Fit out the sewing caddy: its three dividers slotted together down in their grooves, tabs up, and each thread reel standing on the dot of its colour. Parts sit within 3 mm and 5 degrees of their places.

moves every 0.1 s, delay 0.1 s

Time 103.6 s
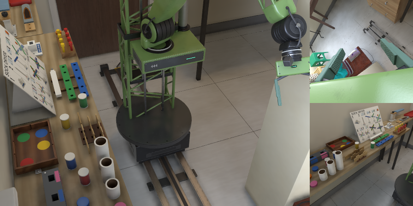C542 R623701473512573432405529514104e560582587

hold
B498500496
B491500487
B482500474
B473500461
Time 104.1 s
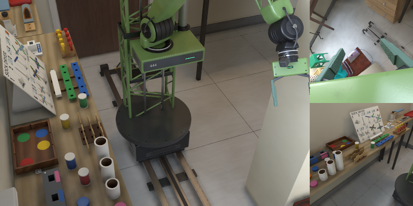C542 R614701472509573432406528518104e556582588

B465499450
B458497440
B453494433
B450492428
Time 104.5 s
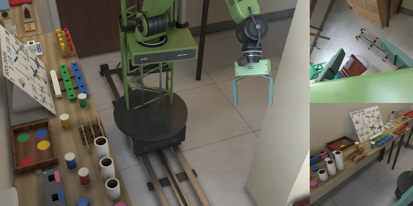C542 R578701471499573431410529532104e541582593

B449489425
B450486425
B452484428
B456482433
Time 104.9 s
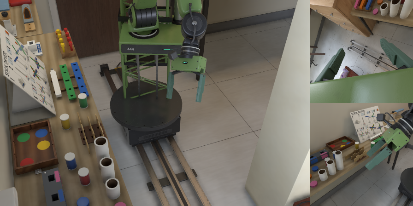C542 R519701480484573433419529551104e512581607

B462482439
B469483448
B476486459
B483490471
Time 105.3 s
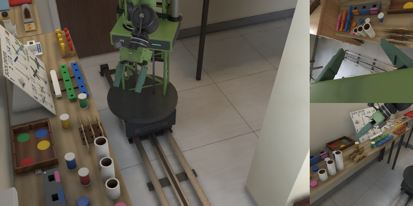C542 R469701496471573438430529565104e482581625

B492494484
hold
hold
hold
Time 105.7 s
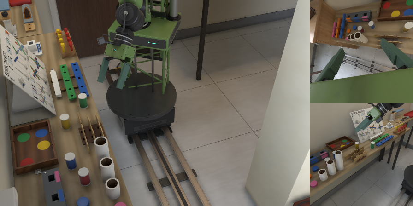C542 R462701498470573438432529567104e479582627

hold
hold
R494508500503495501496
R487516499505490502482
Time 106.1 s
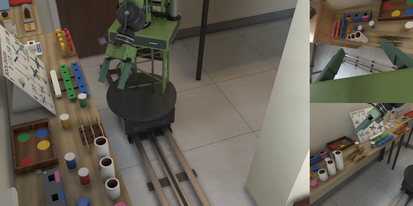C542 R461702499471573439430527566104e478582626

R482521498506487503500
R481522499506485504476
R479524499505484504500
R478526499504484504480
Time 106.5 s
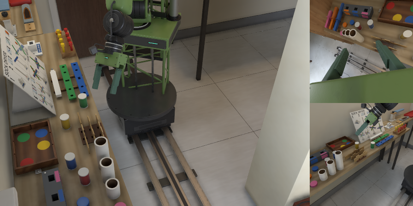C542 R453712498480577440416518551072e471585621

R478525499503484505500
R479525498502483505477
R478527498502483504500
R477527498502482504477
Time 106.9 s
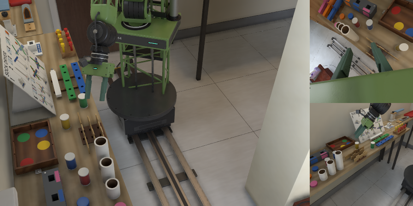C542 R443723497490579439405510529042e462590615

R478527499503482504500
R479528499503482503484
R482529500505482502500
R485530500506483502500
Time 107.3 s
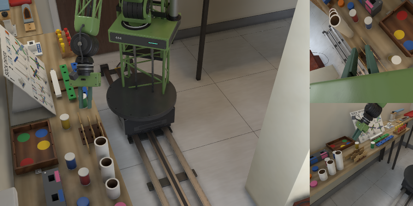C542 R435734497500581441400504505019e453595610

R490530501507483502500
R491530502508484502500
R494527503509485503500
R496527504509486504500
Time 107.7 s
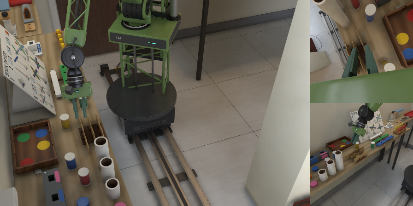C542 R431746497511587452402502481019e445603602

R497525503508488504500
R498522503507491503500
R499513501505496502500
R500504500502499501500
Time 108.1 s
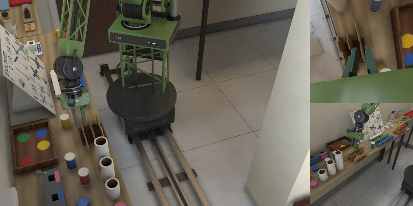C542 R429757499513593465406500465019e442611594

hold
hold
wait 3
R501500500
hold
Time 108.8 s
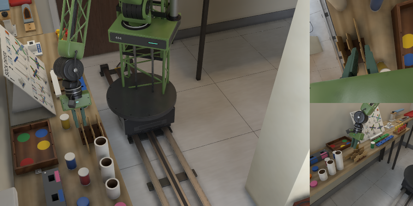C542 R430757499513593465406500465019e442611594

hold
hold
R502513501
R503525502500501500500
R502528501
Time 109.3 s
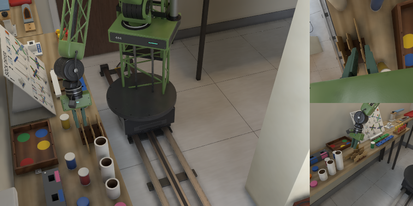C542 R430761499513593465406500466019e442614591

R500521501
R500515500
R500510500500500500480
R500504500
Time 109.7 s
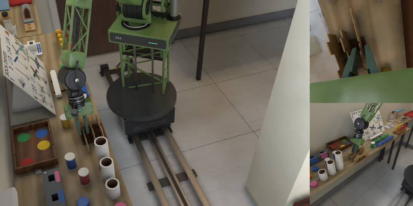C542 R431769499513593465406500466019e441618588

R500503500
R500501500
hold
hold
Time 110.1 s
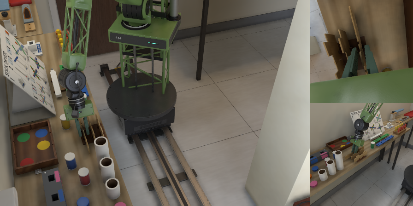C542 R431770499513593465406500466019e441618588

hold
hold
hold
R499481500
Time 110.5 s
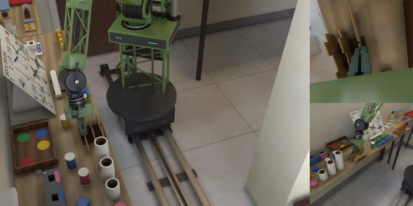C542 R431770499513593465406500466003e441618588

R495463498
R483456494
R470466489501500500500
R458481485
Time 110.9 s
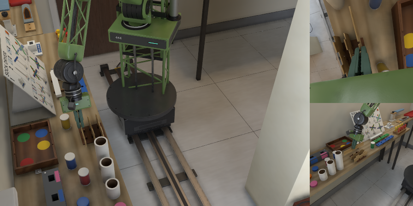C542 R427758498512593465406500466003e441612593

R451496482501500501500
R447507480
R447508481501500501500
R448507481501500501500
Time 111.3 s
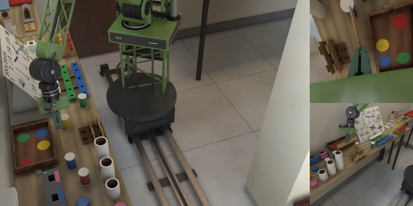C542 R404754490512594467406500466003e426620591

R452509482501500501500
R462511486
R475512491
R488508496
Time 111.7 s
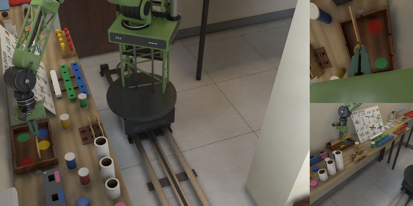C542 R385759483511594469406500466003e417631587

R496502499500500500500
hold
R501501500
hold
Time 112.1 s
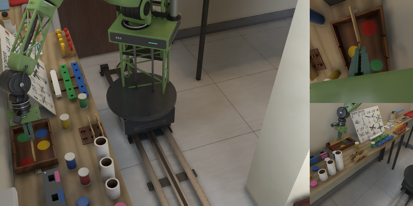C542 R383760482511594469406500466003e416631586

hold
R500502500
R500504500
R500506500
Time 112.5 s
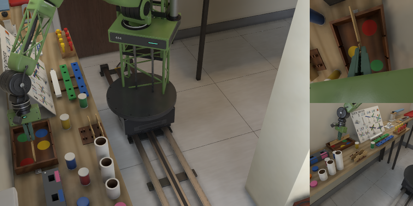C542 R384761482511594469406500466003e416632586

R500507500
R501506499
R501505499
R501504499
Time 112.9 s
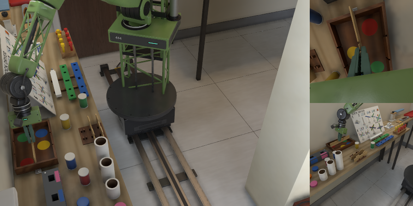C542 R384763482511594469406500466003e415633585

R500506500
R500509500499500500500
R500512500498500500500
R500513500498500499500
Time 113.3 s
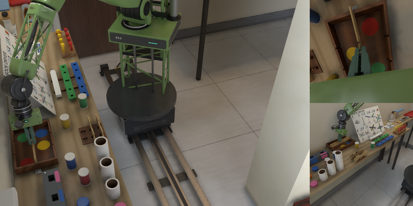C542 R384767482511594468406500466003e415635584

R500511500
R500507500
hold
hold
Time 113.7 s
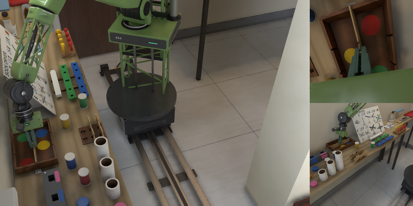C542 R384770482512593467406500466003e414636583

R500502500500500500510
R500502500500500500506
hold
hold
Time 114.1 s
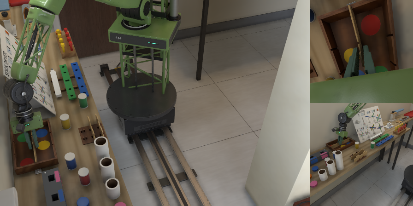C542 R384770482512593467406500466012e414637583

hold
hold
R500482500
R502463501
R510454505499500500500
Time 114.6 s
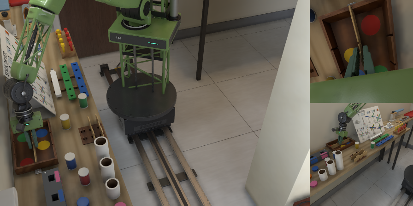C542 R384768482512593467406500466012e414635584

R520460510499500500503
R534477518499500499503
R544493523498500499500
R548504525498500499500
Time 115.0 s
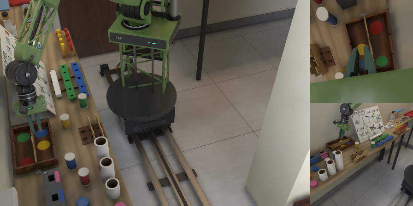C542 R395752488513593465406500466015e424619593

R549505526498500499500
R548505526
R548506525499500499504
R548505525498500499500
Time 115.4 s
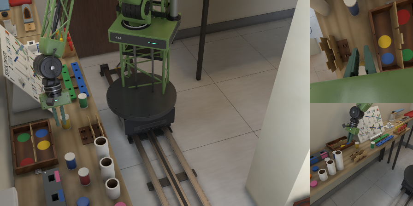C542 R414754498513592462406500466015e433612597

R546506525498500499505
R537509520
R526512514499500499500
R513509506
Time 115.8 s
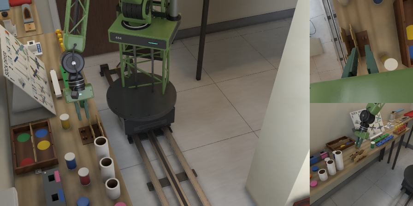C542 R434757508514590459406500466020e444606599

R504502502
hold
hold
R500512500
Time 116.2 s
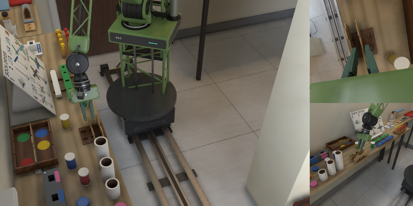C542 R436759509515590459406500466020e444606599

R499523500
R499525500
R500518500
R500514500
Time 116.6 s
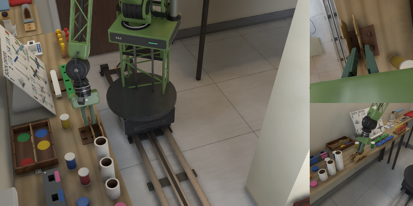C542 R436766509515590459406500466020e443611594

R500511500500500500480
hold
R500501500
R500501500
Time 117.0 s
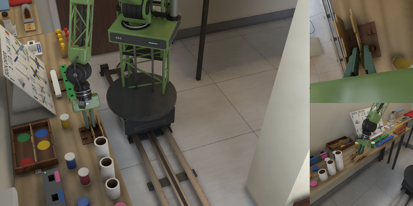C542 R436770509515590459406500466003e442614592

hold
hold
hold
hold
R499489500500503501500
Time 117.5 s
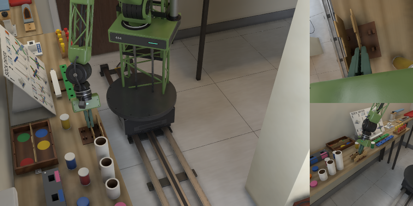C542 R436770509515590459406500466003e442614592

R497478499499506501500
R491474496497511502500
R484480494497515502500
R480485493497516502500
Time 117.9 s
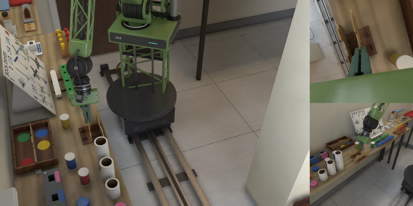C542 R433762509508589455402498478003e444609596

R477489493498516502500
R475492492498517502500
R475492492498517502500
R474491492498518502500
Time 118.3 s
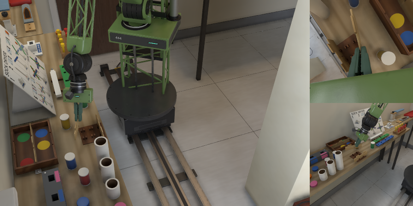C542 R422757505492587452400495506003e444606598

R473490492499519501500
R473490492499518501500
R474490493499518501500
R475491492499518500500
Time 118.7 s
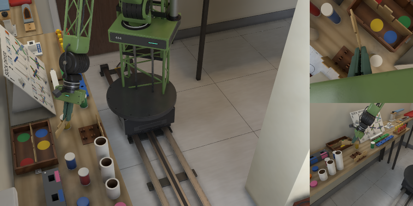C542 R410753502478586455406494534003e443607598

R475491493499518500500
R474491493499518499500
R475491494499518499500
R476492494499518498500
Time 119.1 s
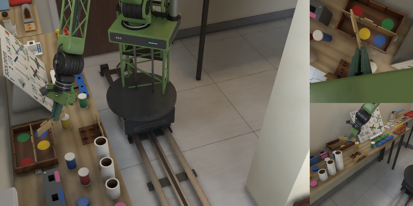C542 R399750499468586461419496558003e441608597

R476492494499518498500
R475495494499518498500
R476499494500518497500
R477506495500517496500
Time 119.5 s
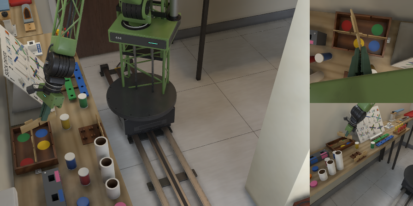C542 R389748497462587470437500578003e438612595

R480512496501517496500
R485517498502517496500
R491522499503516495500
R495521500503512496500
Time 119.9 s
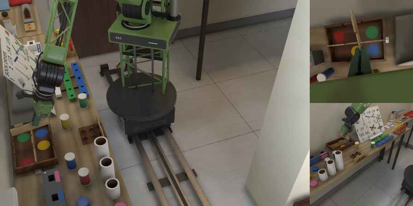C542 R382753496462590480457501590003e434618590

R498519501502508497500
R500510501501504499500
hold
R500500500
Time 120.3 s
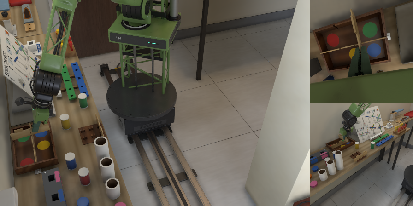C542 R381760496463592487466500594003e432624586

hold
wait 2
R500502500
R500505501
R500506501
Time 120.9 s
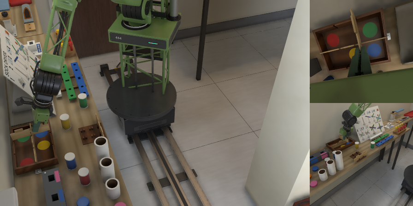C542 R381760496463592487466500594003e432624585

R500506500
R499505500
R498505500
R499504500
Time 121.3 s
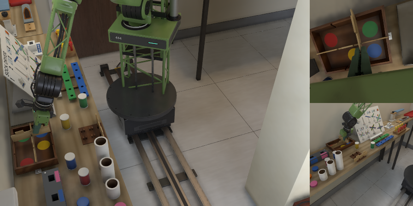C542 R381763496463592487466500594003e432626584

R500506500
R500509500499500502500
R501513499499500503500
R501514499499500503500
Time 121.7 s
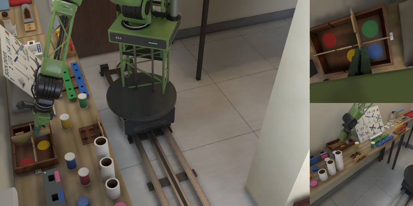C542 R381766496461591486466500594003e432628583

R500512500
R500507500
hold
hold
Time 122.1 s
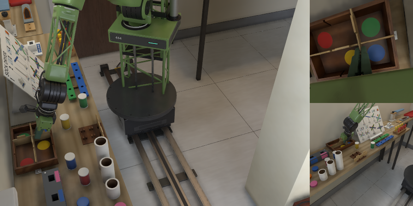C542 R381770496459590485466500594003e432629581

R500502500500500500510
R500502500500500500506
hold
hold
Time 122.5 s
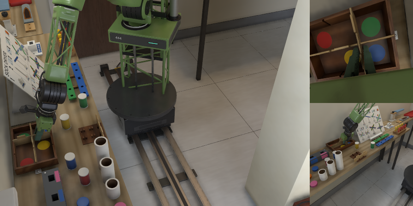C542 R381771496460590485466500594012e432630581

hold
hold
R500486499499497501500
R501472499499494502500
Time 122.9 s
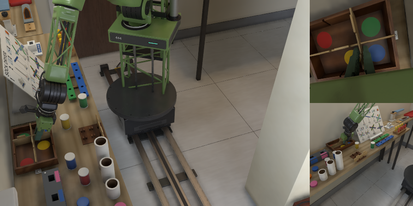C542 R381770496459590485465500594012e432630581

R504467500498490502500
R508473500498485503500
R514479502498483503500
R521485504499483502500
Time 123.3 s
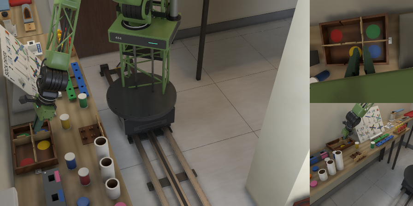C542 R384757496459588475449501586012e434620588

R524493505501483502500
R526497506501482502503
R526500507501482502500
R526501507501483501500
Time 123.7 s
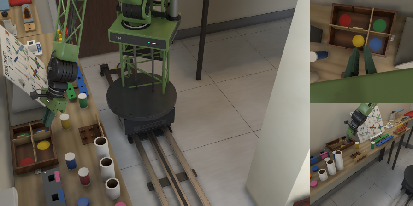C542 R396754499465587464426498567015e440612594

R527501507501483501500
R528502507501483501500
R528501507501482500500
R527501507501482500500
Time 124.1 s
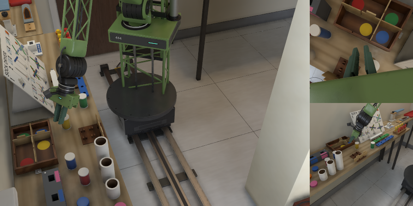C542 R406755501473587458413496548015e443609596

R527502508501483500500
R529502508501483500503
R529502508500482500500
R530502509500481499500
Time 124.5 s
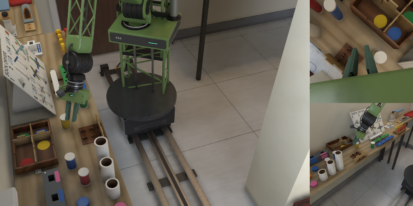C542 R419755504484587454403495524018e445606599

R529502509501482499500
R528501509501483499500
R528502509502483498500
R527502509502483498503
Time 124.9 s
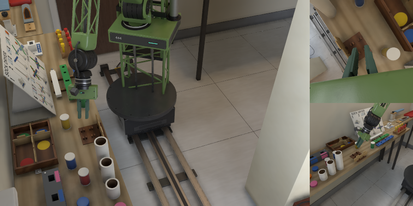C542 R433755508500588452400496493018e448603601

R526502509502484498500
R525503509502485498500
R519507507503487499500
R512509505503490499500
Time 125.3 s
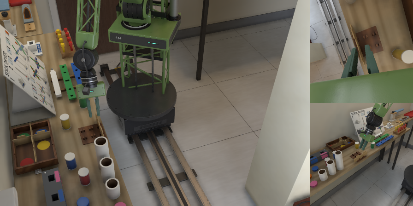C542 R443757512512589457404499471021e450603601

R505507502502494499500
hold
hold
hold
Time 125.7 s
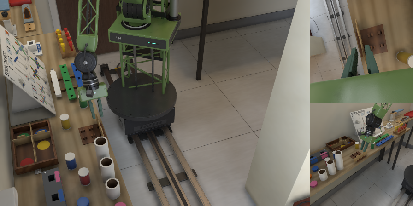C542 R444759512515590459406500466021e449604599

R500512500
R500523500
R500525499
R500518500
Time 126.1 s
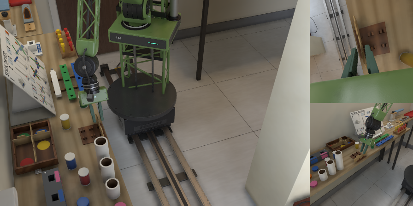C542 R444766512515590459406500466021e448609595

R500513500
R500509500500500500479
R500505500
hold
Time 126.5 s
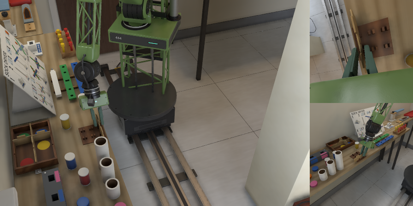C542 R444770512515590459406500466012e448611592

R500501500
hold
hold
R498487499499504501500
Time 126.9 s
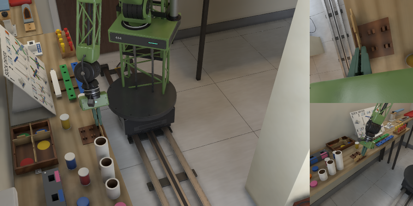C542 R444770512515590459406500466003e447612592

R495475497498508502500
R487474492498513503500
R478484486498517503500
R475492484498518503500
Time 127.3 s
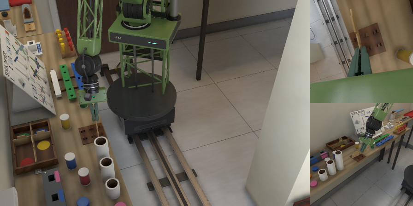C542 R439762509504589455401496483003e450607597

R474494484498518503500
R474495484499518503500
R474496484499519503500
R475496485499518503500
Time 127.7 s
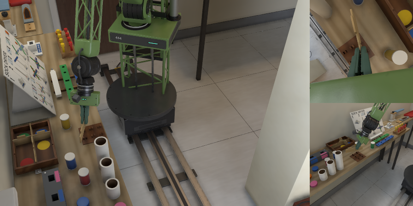C542 R429760504490588454401493507003e449608596

R475495485499517502500
R475495486500517501500
R476496486500517501500
R477497486499517501500
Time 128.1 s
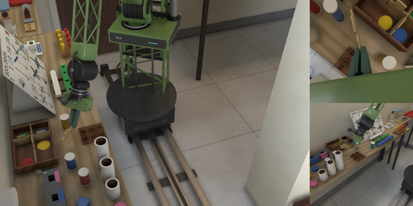C542 R417759497475588459407491536003e448612592

R477497486499518500500
R476496486499518499500
R477497487499517499500
R478497488499517499500
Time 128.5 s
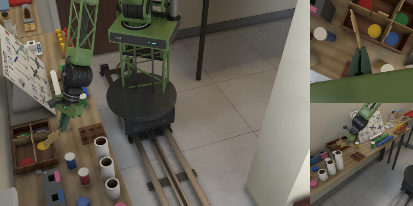C542 R407757491466588466420492560003e446616588

R478497488499517499500
R478497488499517498500
R478498488499516497500
R478498487499516497500
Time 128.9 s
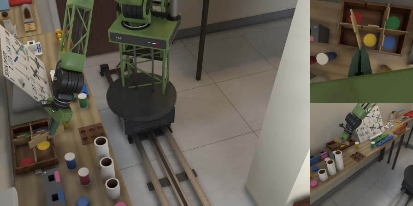C542 R398756486461588473435495576003e444620585

R479497487499517496500
R481501488499516495500
R482506490500515495500
R488510494501512496500
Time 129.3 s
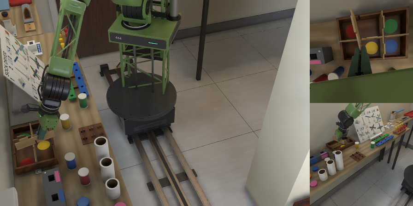C542 R389756481462591483458500591003e438629580

R494513497501508497500
R499507499500504499500
R500503500
hold
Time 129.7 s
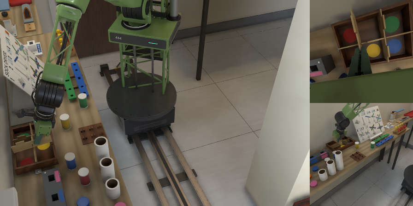C542 R387760480463592486466500594003e436633578

hold
R500502500
R500504500
R500506500
R500506500
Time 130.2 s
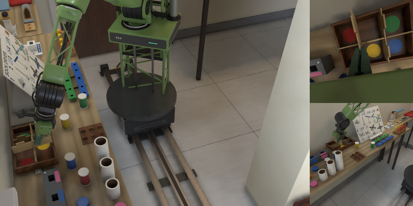C542 R387761480463592486466500594003e436634577

R499505500
R499504499
R499504499
R500506500
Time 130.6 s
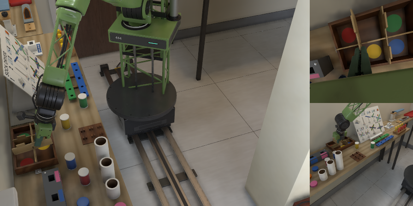C542 R387763480463592486466500594003e436635576

R500510500500501501500
R500513500499501503500
R500515500499500503500
R500513500499500502500
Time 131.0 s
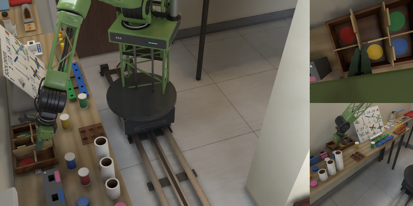C542 R387767480461591486466500594003e436637575

R500507500
hold
hold
R500501500500500500510
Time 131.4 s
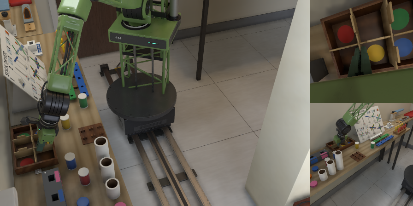C542 R387770480460590485466500594003e436638574

R500501500500500500506
hold
hold
hold
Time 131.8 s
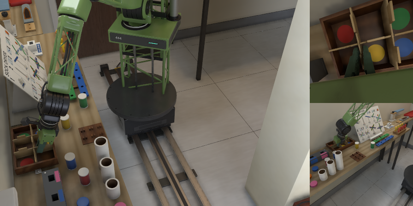C542 R387771480460590485466500594012e436638574

hold
R500485500
R500470499500499500500
R504459497498497501500
R510460494498495501512
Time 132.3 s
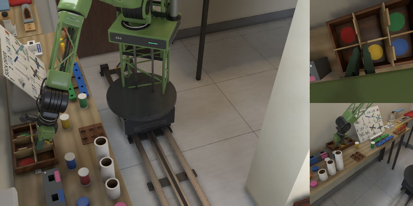C542 R387762479460590484465501594012e438632578

R524469488498493501500
R535483482499492501527
R542496479501491501500
R543499479501490501519
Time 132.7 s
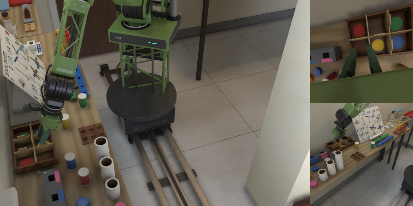C542 R399751473460589478455502589039e446628579

R543501479500490500500
R541502481500491500511
R532506485501493500500
R522509490501495500500
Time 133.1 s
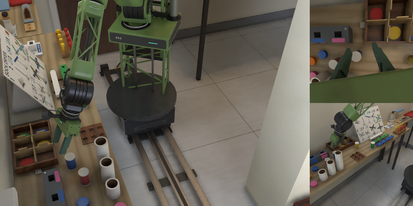C542 R415751466463589474444501583057e454629576

R510507495
R503502499500499500500
hold
hold
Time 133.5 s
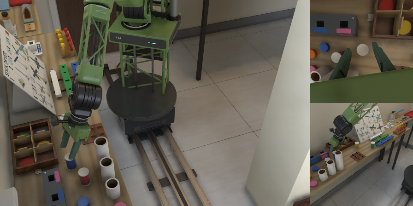C542 R421753463464589473440500580057e457631574

R500509500
R499517500
R499519499
R500513500
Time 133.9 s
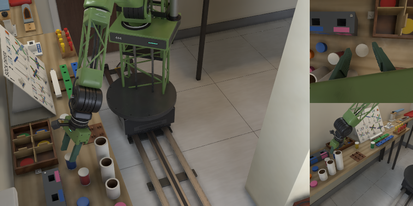C542 R421759463464589473440500580057e456634572

R500509500
R500507500500500500473
R500504500
hold
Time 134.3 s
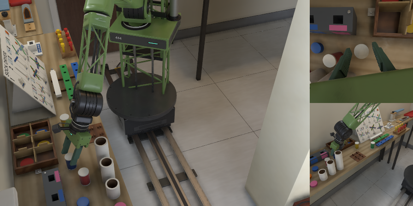C542 R421762463464589473440500580055e456636571

hold
R500501500
hold
hold
R500501500500500500490
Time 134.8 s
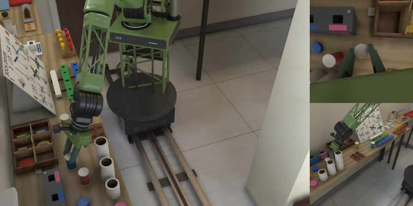C542 R421762463464589473440500580036e456636571

hold
hold
R497483503
R493466507
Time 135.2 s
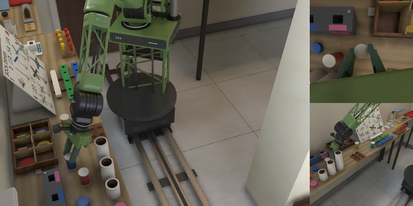C542 R420760463464589473440500580036e456634572

R483461519
R473472529
R466481537
R465486539
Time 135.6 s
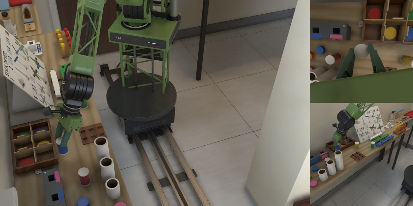C542 R412748472464589473440500580036e453625580

R464490540
R464490540
R464491540
R464495540
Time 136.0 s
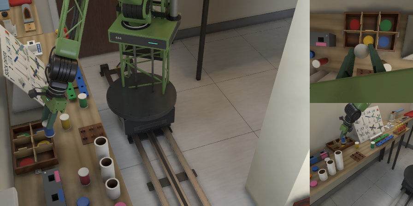C542 R394743492464589473440500580036e441611594

R467509536
R473524529
R484532517
R493528508
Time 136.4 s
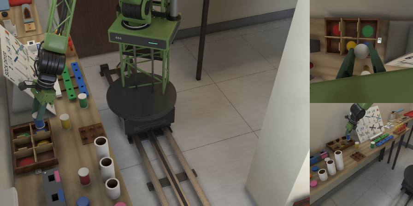C542 R383749504464589473440500580036e435610598

R499517502
R500506500
hold
R500500500
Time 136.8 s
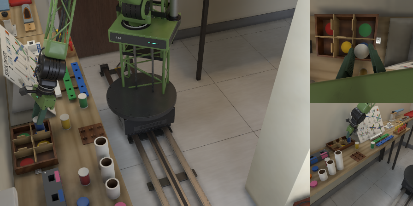C542 R382755505464589473440500580036e432613595

hold
hold
R500507500
R499513500
R499514499
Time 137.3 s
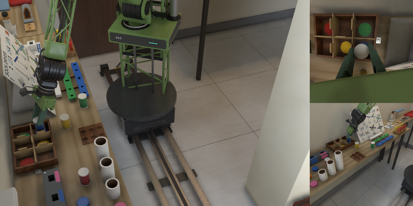C542 R382757505464589473440500580036e432614595

R500510500
R500506500
R500502500
hold
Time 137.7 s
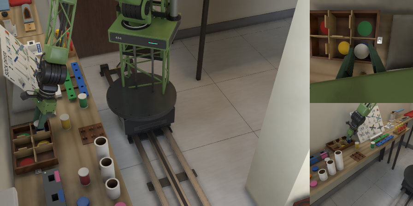C542 R382761505464589473440500580036e431616593

hold
R500500500500500500510
R500500500500500500506
hold
hold
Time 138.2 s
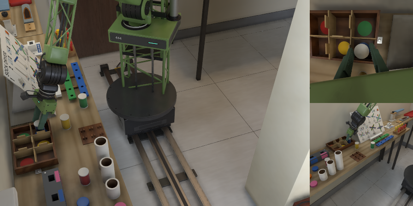C542 R382761505464589473440500580042e431616593

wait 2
R504484504
R510470511500500500503
R521474526500500499500
R531492537501500499504
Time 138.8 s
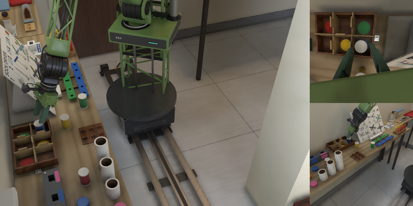C542 R387752511464589473440500580045e435608599

R536498542
R537498543501500499504
R536500544
R536500543501501499503
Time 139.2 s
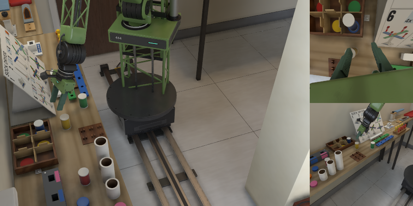C542 R401751527465590474440500580053e441601606

R536500543
R535501542
R529505534501500499500
R520509524
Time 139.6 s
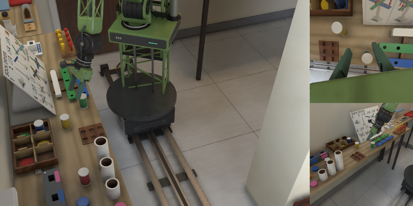C542 R416751545465590474440500580056e450593613

R510508513
hold
hold
hold
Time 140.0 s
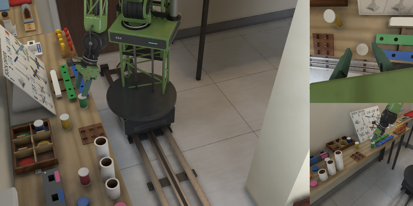C542 R420753550466591475440500580056e453592614

hold
R500509499
R500517499
R500519499
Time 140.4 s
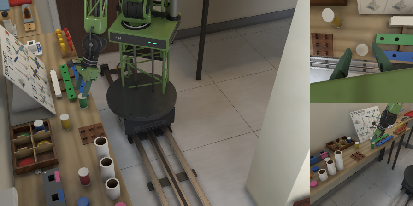C542 R420757549466591475441500580056e452594611

R500514500
R500509500
R500507500500500500475
R500504501
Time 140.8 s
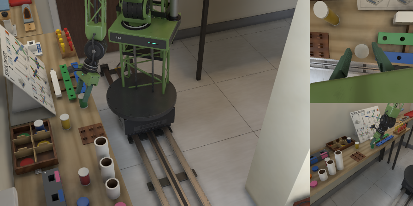C542 R420762549466591475441500580055e451597607

R500502500
hold
hold
hold
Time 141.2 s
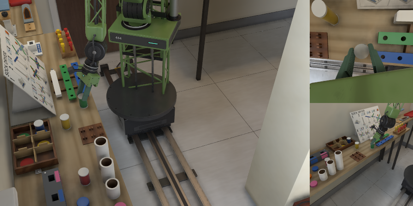C542 R420762549466591475441500580036e451598607

hold
R500500500500500500490
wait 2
R498483499
R495467496
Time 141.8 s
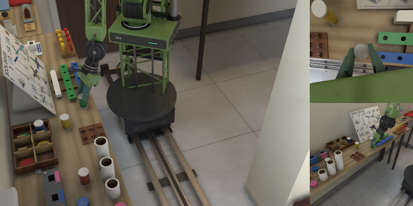C542 R420762549466591475441500580036e451596609

R487464489
R478473479
R470479473500501500500
R466482468500501500500
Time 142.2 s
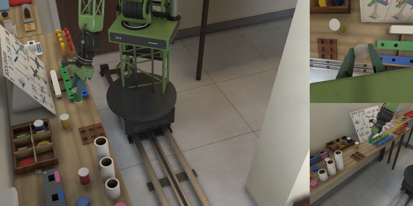C542 R413748543466591475441500581036e449591616

R463486466
R463487465
R463486466500501501500
R463487465
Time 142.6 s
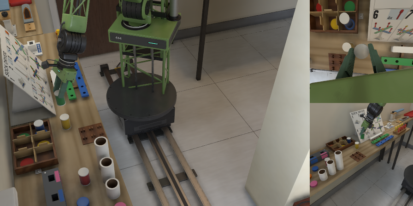C542 R399742530466591476442500581036e443594614

R463486466499501500500
R462487466
R462486465
R463487466
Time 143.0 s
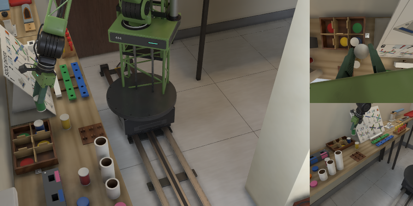C542 R382736515466591476443500582036e435600609

R466498468500501501500
R470514472
R479532481
R491542493499501500500
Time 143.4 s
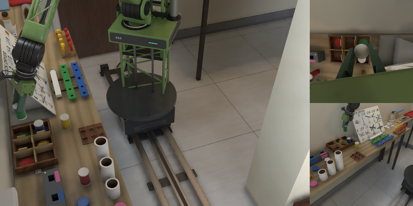C542 R366738500465591477444499583036e425613599

R499543498
R501536500
R501521501
hold
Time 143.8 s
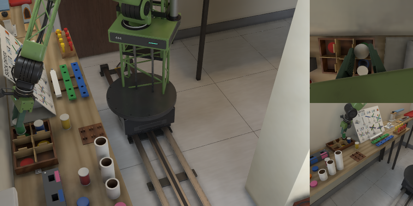C542 R365755499465591477444500583036e422620593

hold
hold
R500500500
R500502500
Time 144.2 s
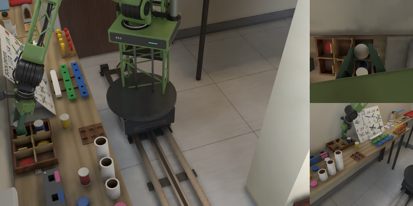C542 R365755499465591477444500583036e422620593

R500508500
R500514500
R500513500
R500509500
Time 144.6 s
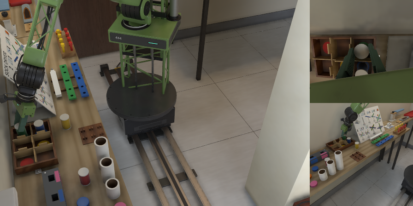C542 R365759499465591477444500583036e421622591

hold
hold
hold
R500500500500500500510
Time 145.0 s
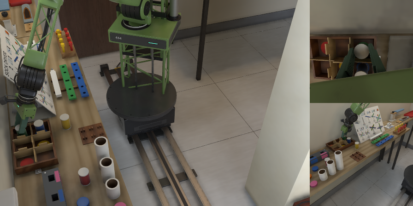C542 R365761499465591477444500583036e421623590

R500500500500500500506
hold
hold
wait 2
R500482500
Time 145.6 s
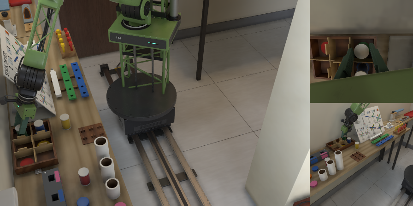C542 R365761499465591477444500583042e421623590

R502464501
R509453504
R519457507500499500504
R533473513500497501500
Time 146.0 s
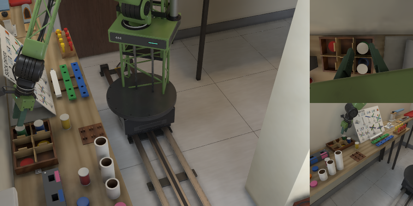C542 R367748500465591477444500583042e424616596

R544493518500496501507
R548509519500495500500
R548515519500495500505
R548517519500495500500
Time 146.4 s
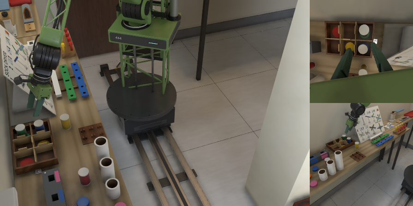C542 R384743507466590474440500580051e435606602

R546518518500495500500
R537518515500496500500
R525519510500497500500
R513512505
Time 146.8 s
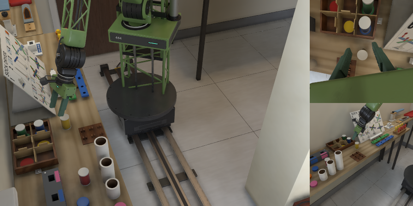C542 R404752515467590471434500575056e445604601

hold
hold
hold
hold
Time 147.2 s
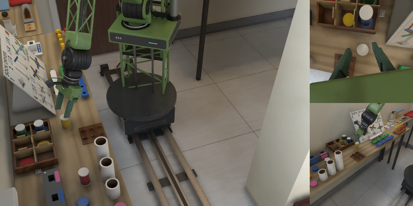C542 R406753516467590471433500574056e445604601

hold
R499501501
hold
hold
hold
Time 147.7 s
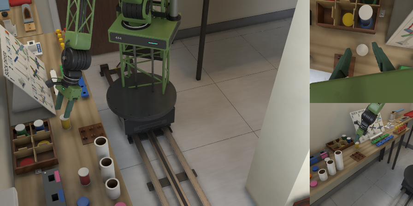C542 R406754516468590471433500574056e445604601

R500509499
R500517499
R500519499
R500513501
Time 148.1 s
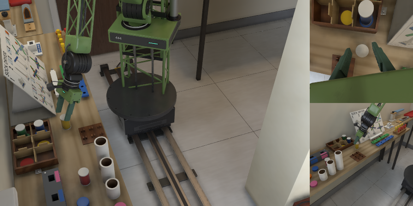C542 R406758516468590471433500574056e444606599

R500510500
R500507500500500500474
R500503500
R500501500
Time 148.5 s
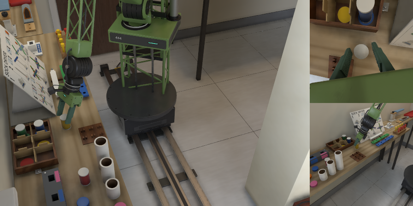C542 R406762516468590471433500574050e444609596

hold
hold
hold
hold
R499486498500500500490
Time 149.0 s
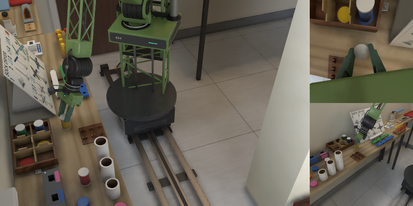C542 R406762516467590471433500574036e444609596

R497471496
R493462490500499500500
R488464481500497500500
R482471472500496500500
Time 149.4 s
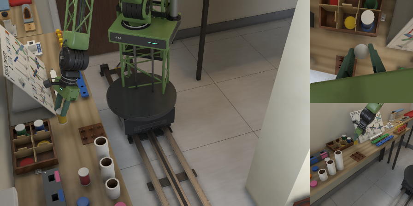C542 R403748511468590470432500573036e444603602

R478480466500495500500
R476491461500494500500
R476499462499493500500
R478513468499494500500
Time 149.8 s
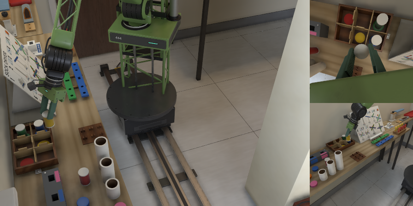C542 R393743495471590468426500567036e438609598

R483527475500494500500
R491530485500495501500
R497525495
R500513499499499500500
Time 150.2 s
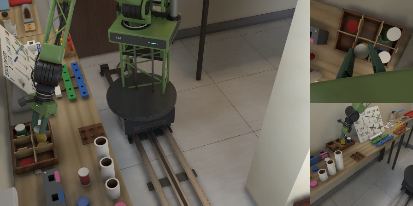C542 R388753488473590467422499562036e434617591

hold
hold
hold
R500507500
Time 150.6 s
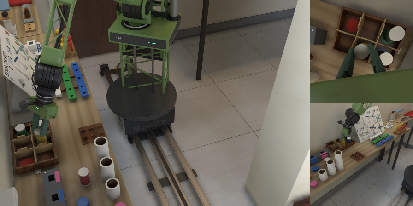C542 R388755488473590466421500562036e433619589

R500514500
R500515500
R500509501
R500504501
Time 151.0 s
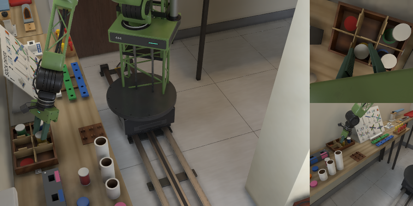C542 R388761488473590466421500562036e432622587

hold
R500500500
hold
R500500500500500500510
R500500500500500500506
hold
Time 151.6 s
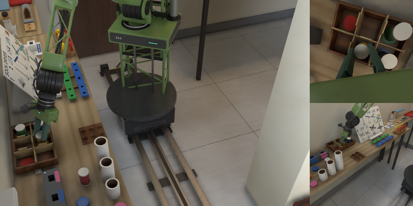C542 R388761488473590466421500562042e432622587

hold
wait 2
R500490499499498502500
R501480497497497504500
R505477493495494506500
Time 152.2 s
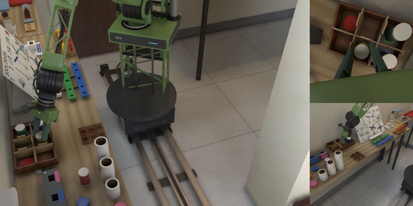C542 R388760488472590465421499561042e432621588

R509482488493491506500
R514489483493488505500
R519494480493487504503
R521499479494487502500
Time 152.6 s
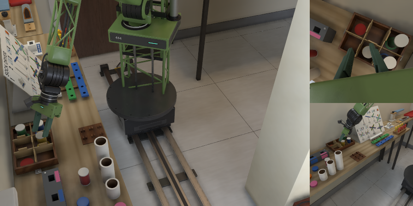C542 R392751483471583453414498550042e436617590

R521499480495486501503
R520498480495486500500
R521499480496486499500
R522499480497485499500
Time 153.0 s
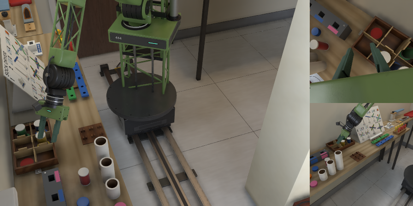C542 R402751473481578441404499529047e438619588

R524499480498484498504
R525499479499483498500
R528499477499481498500
R528500478500482499500
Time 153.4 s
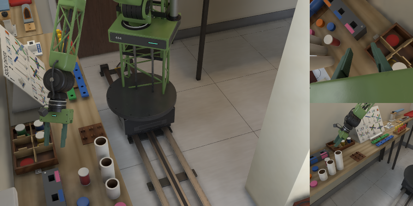C542 R413751465497577436400502506051e438623585

R525499480500483499503
R524499480501483499500
R524500481501483500500
R525500481502484501500
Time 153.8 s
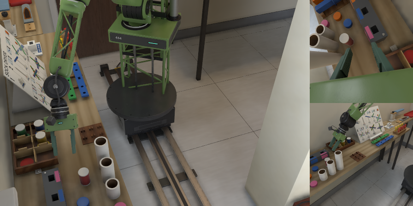C542 R423751457513577438401503484054e439627581

R524500481502484502504
R523500481503484503500
R523500482503485503500
R520504486503487503500
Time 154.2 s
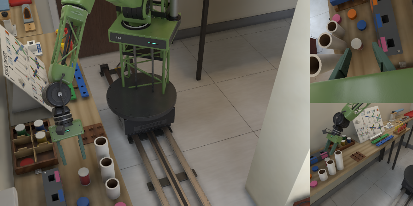C542 R433750449525580445408501460058e441634575

R513508491503489502500
R507508495502493501500
hold
hold
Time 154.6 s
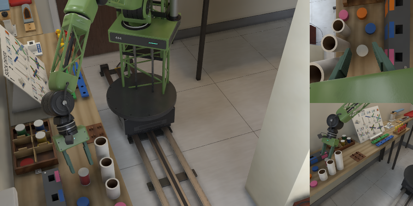C542 R439753444530583454416500446058e443641570

hold
hold
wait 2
R501500499
hold
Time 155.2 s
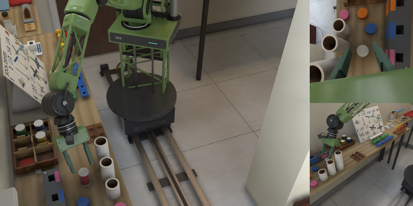C542 R440753444530583453416500446058e443641570

hold
hold
R500509500
R501517499
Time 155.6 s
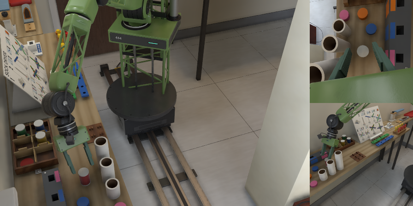C542 R440753444530583453416500446058e443641570

R501519499
R501513500
R500509500
R500507500500500500473
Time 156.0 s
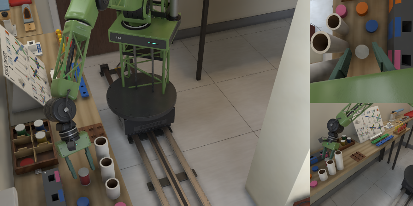C542 R440761444530583453416500446058e443645568

R500504500
R500502500
hold
hold
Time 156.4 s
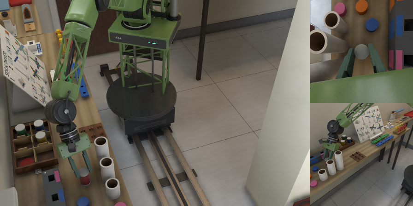C542 R440762444530583453416500446036e442646567

R497485501500501501500
R492469502499502501500
R479463507498503501490
R466471511498505500500
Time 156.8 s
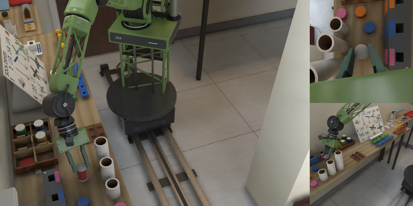C542 R438753444528583452415499447036e442642570

R457480514498507500500
R453486515499507500500
R451492516500507500500
R451491516500508500500
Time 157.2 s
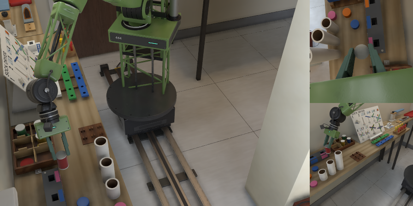C542 R416745451523582447410498457036e432633579

R452490517500508500500
R452492517499507500500
R451495516499507500500
R452498516500508500500
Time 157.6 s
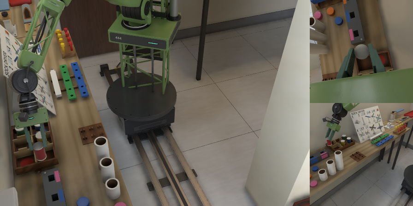C542 R394741459517581444405498468036e422629585

R459513514501507500500
R468526512502506500500
R481532507503504499500
R493528504503502499500
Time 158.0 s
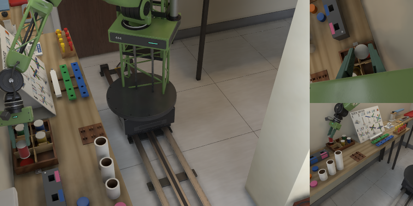C542 R380750464513583445403499476036e414634585

R499516501
R500505500
hold
hold
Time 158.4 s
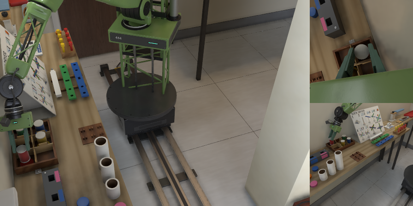C542 R380755464513583446403500477036e413636584

R501507500
R501513500
R500514500
R500509500
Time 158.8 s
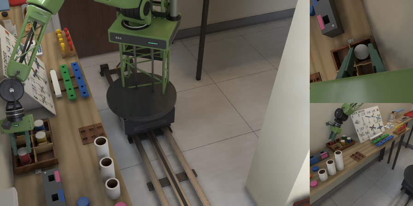C542 R380759464513583446403500477036e413638583

R500504500
hold
R500500500
hold
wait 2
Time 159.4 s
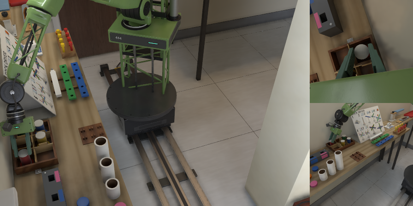C542 R380760464513583446403500477036e412639582

R500500500500500500510
R500500500500500500506
hold
hold
R501490500
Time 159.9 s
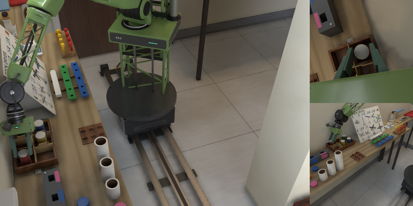C542 R380760464513583446403500477042e412639582

R501472501
R506458506500500500511
R515455513
R524458520500500500529
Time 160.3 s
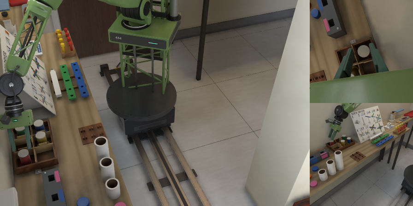C542 R382748466513583446403500477049e416628588

R530463525
R529471525500500500524
R524479521
R515487514
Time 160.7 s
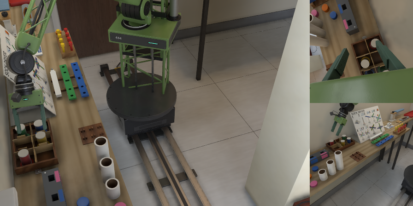C542 R393734475512583446403499477083e424616596

R507495505
hold
R500501500
hold
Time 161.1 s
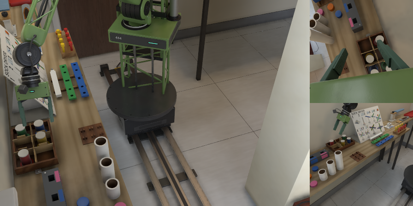C542 R397730478512583446403499477084e427611600

hold
hold
R499501500
hold
hold
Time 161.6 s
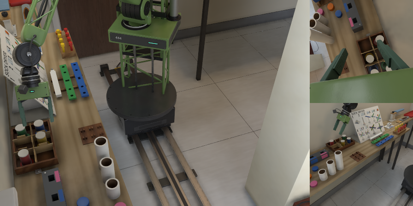C542 R397731479512583446403500477084e426611600

hold
hold
hold
hold
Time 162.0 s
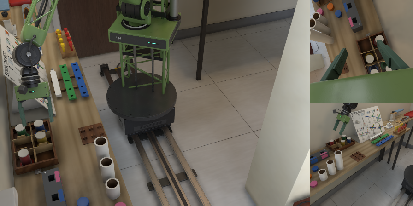C542 R397731479512583446403500477084e426611600

hold
hold
hold
hold
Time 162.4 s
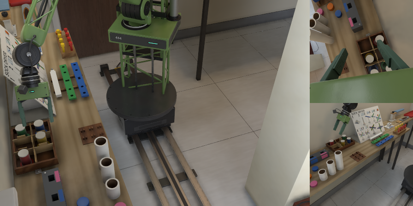C542 R397731479512583446403500477084e426611600

done
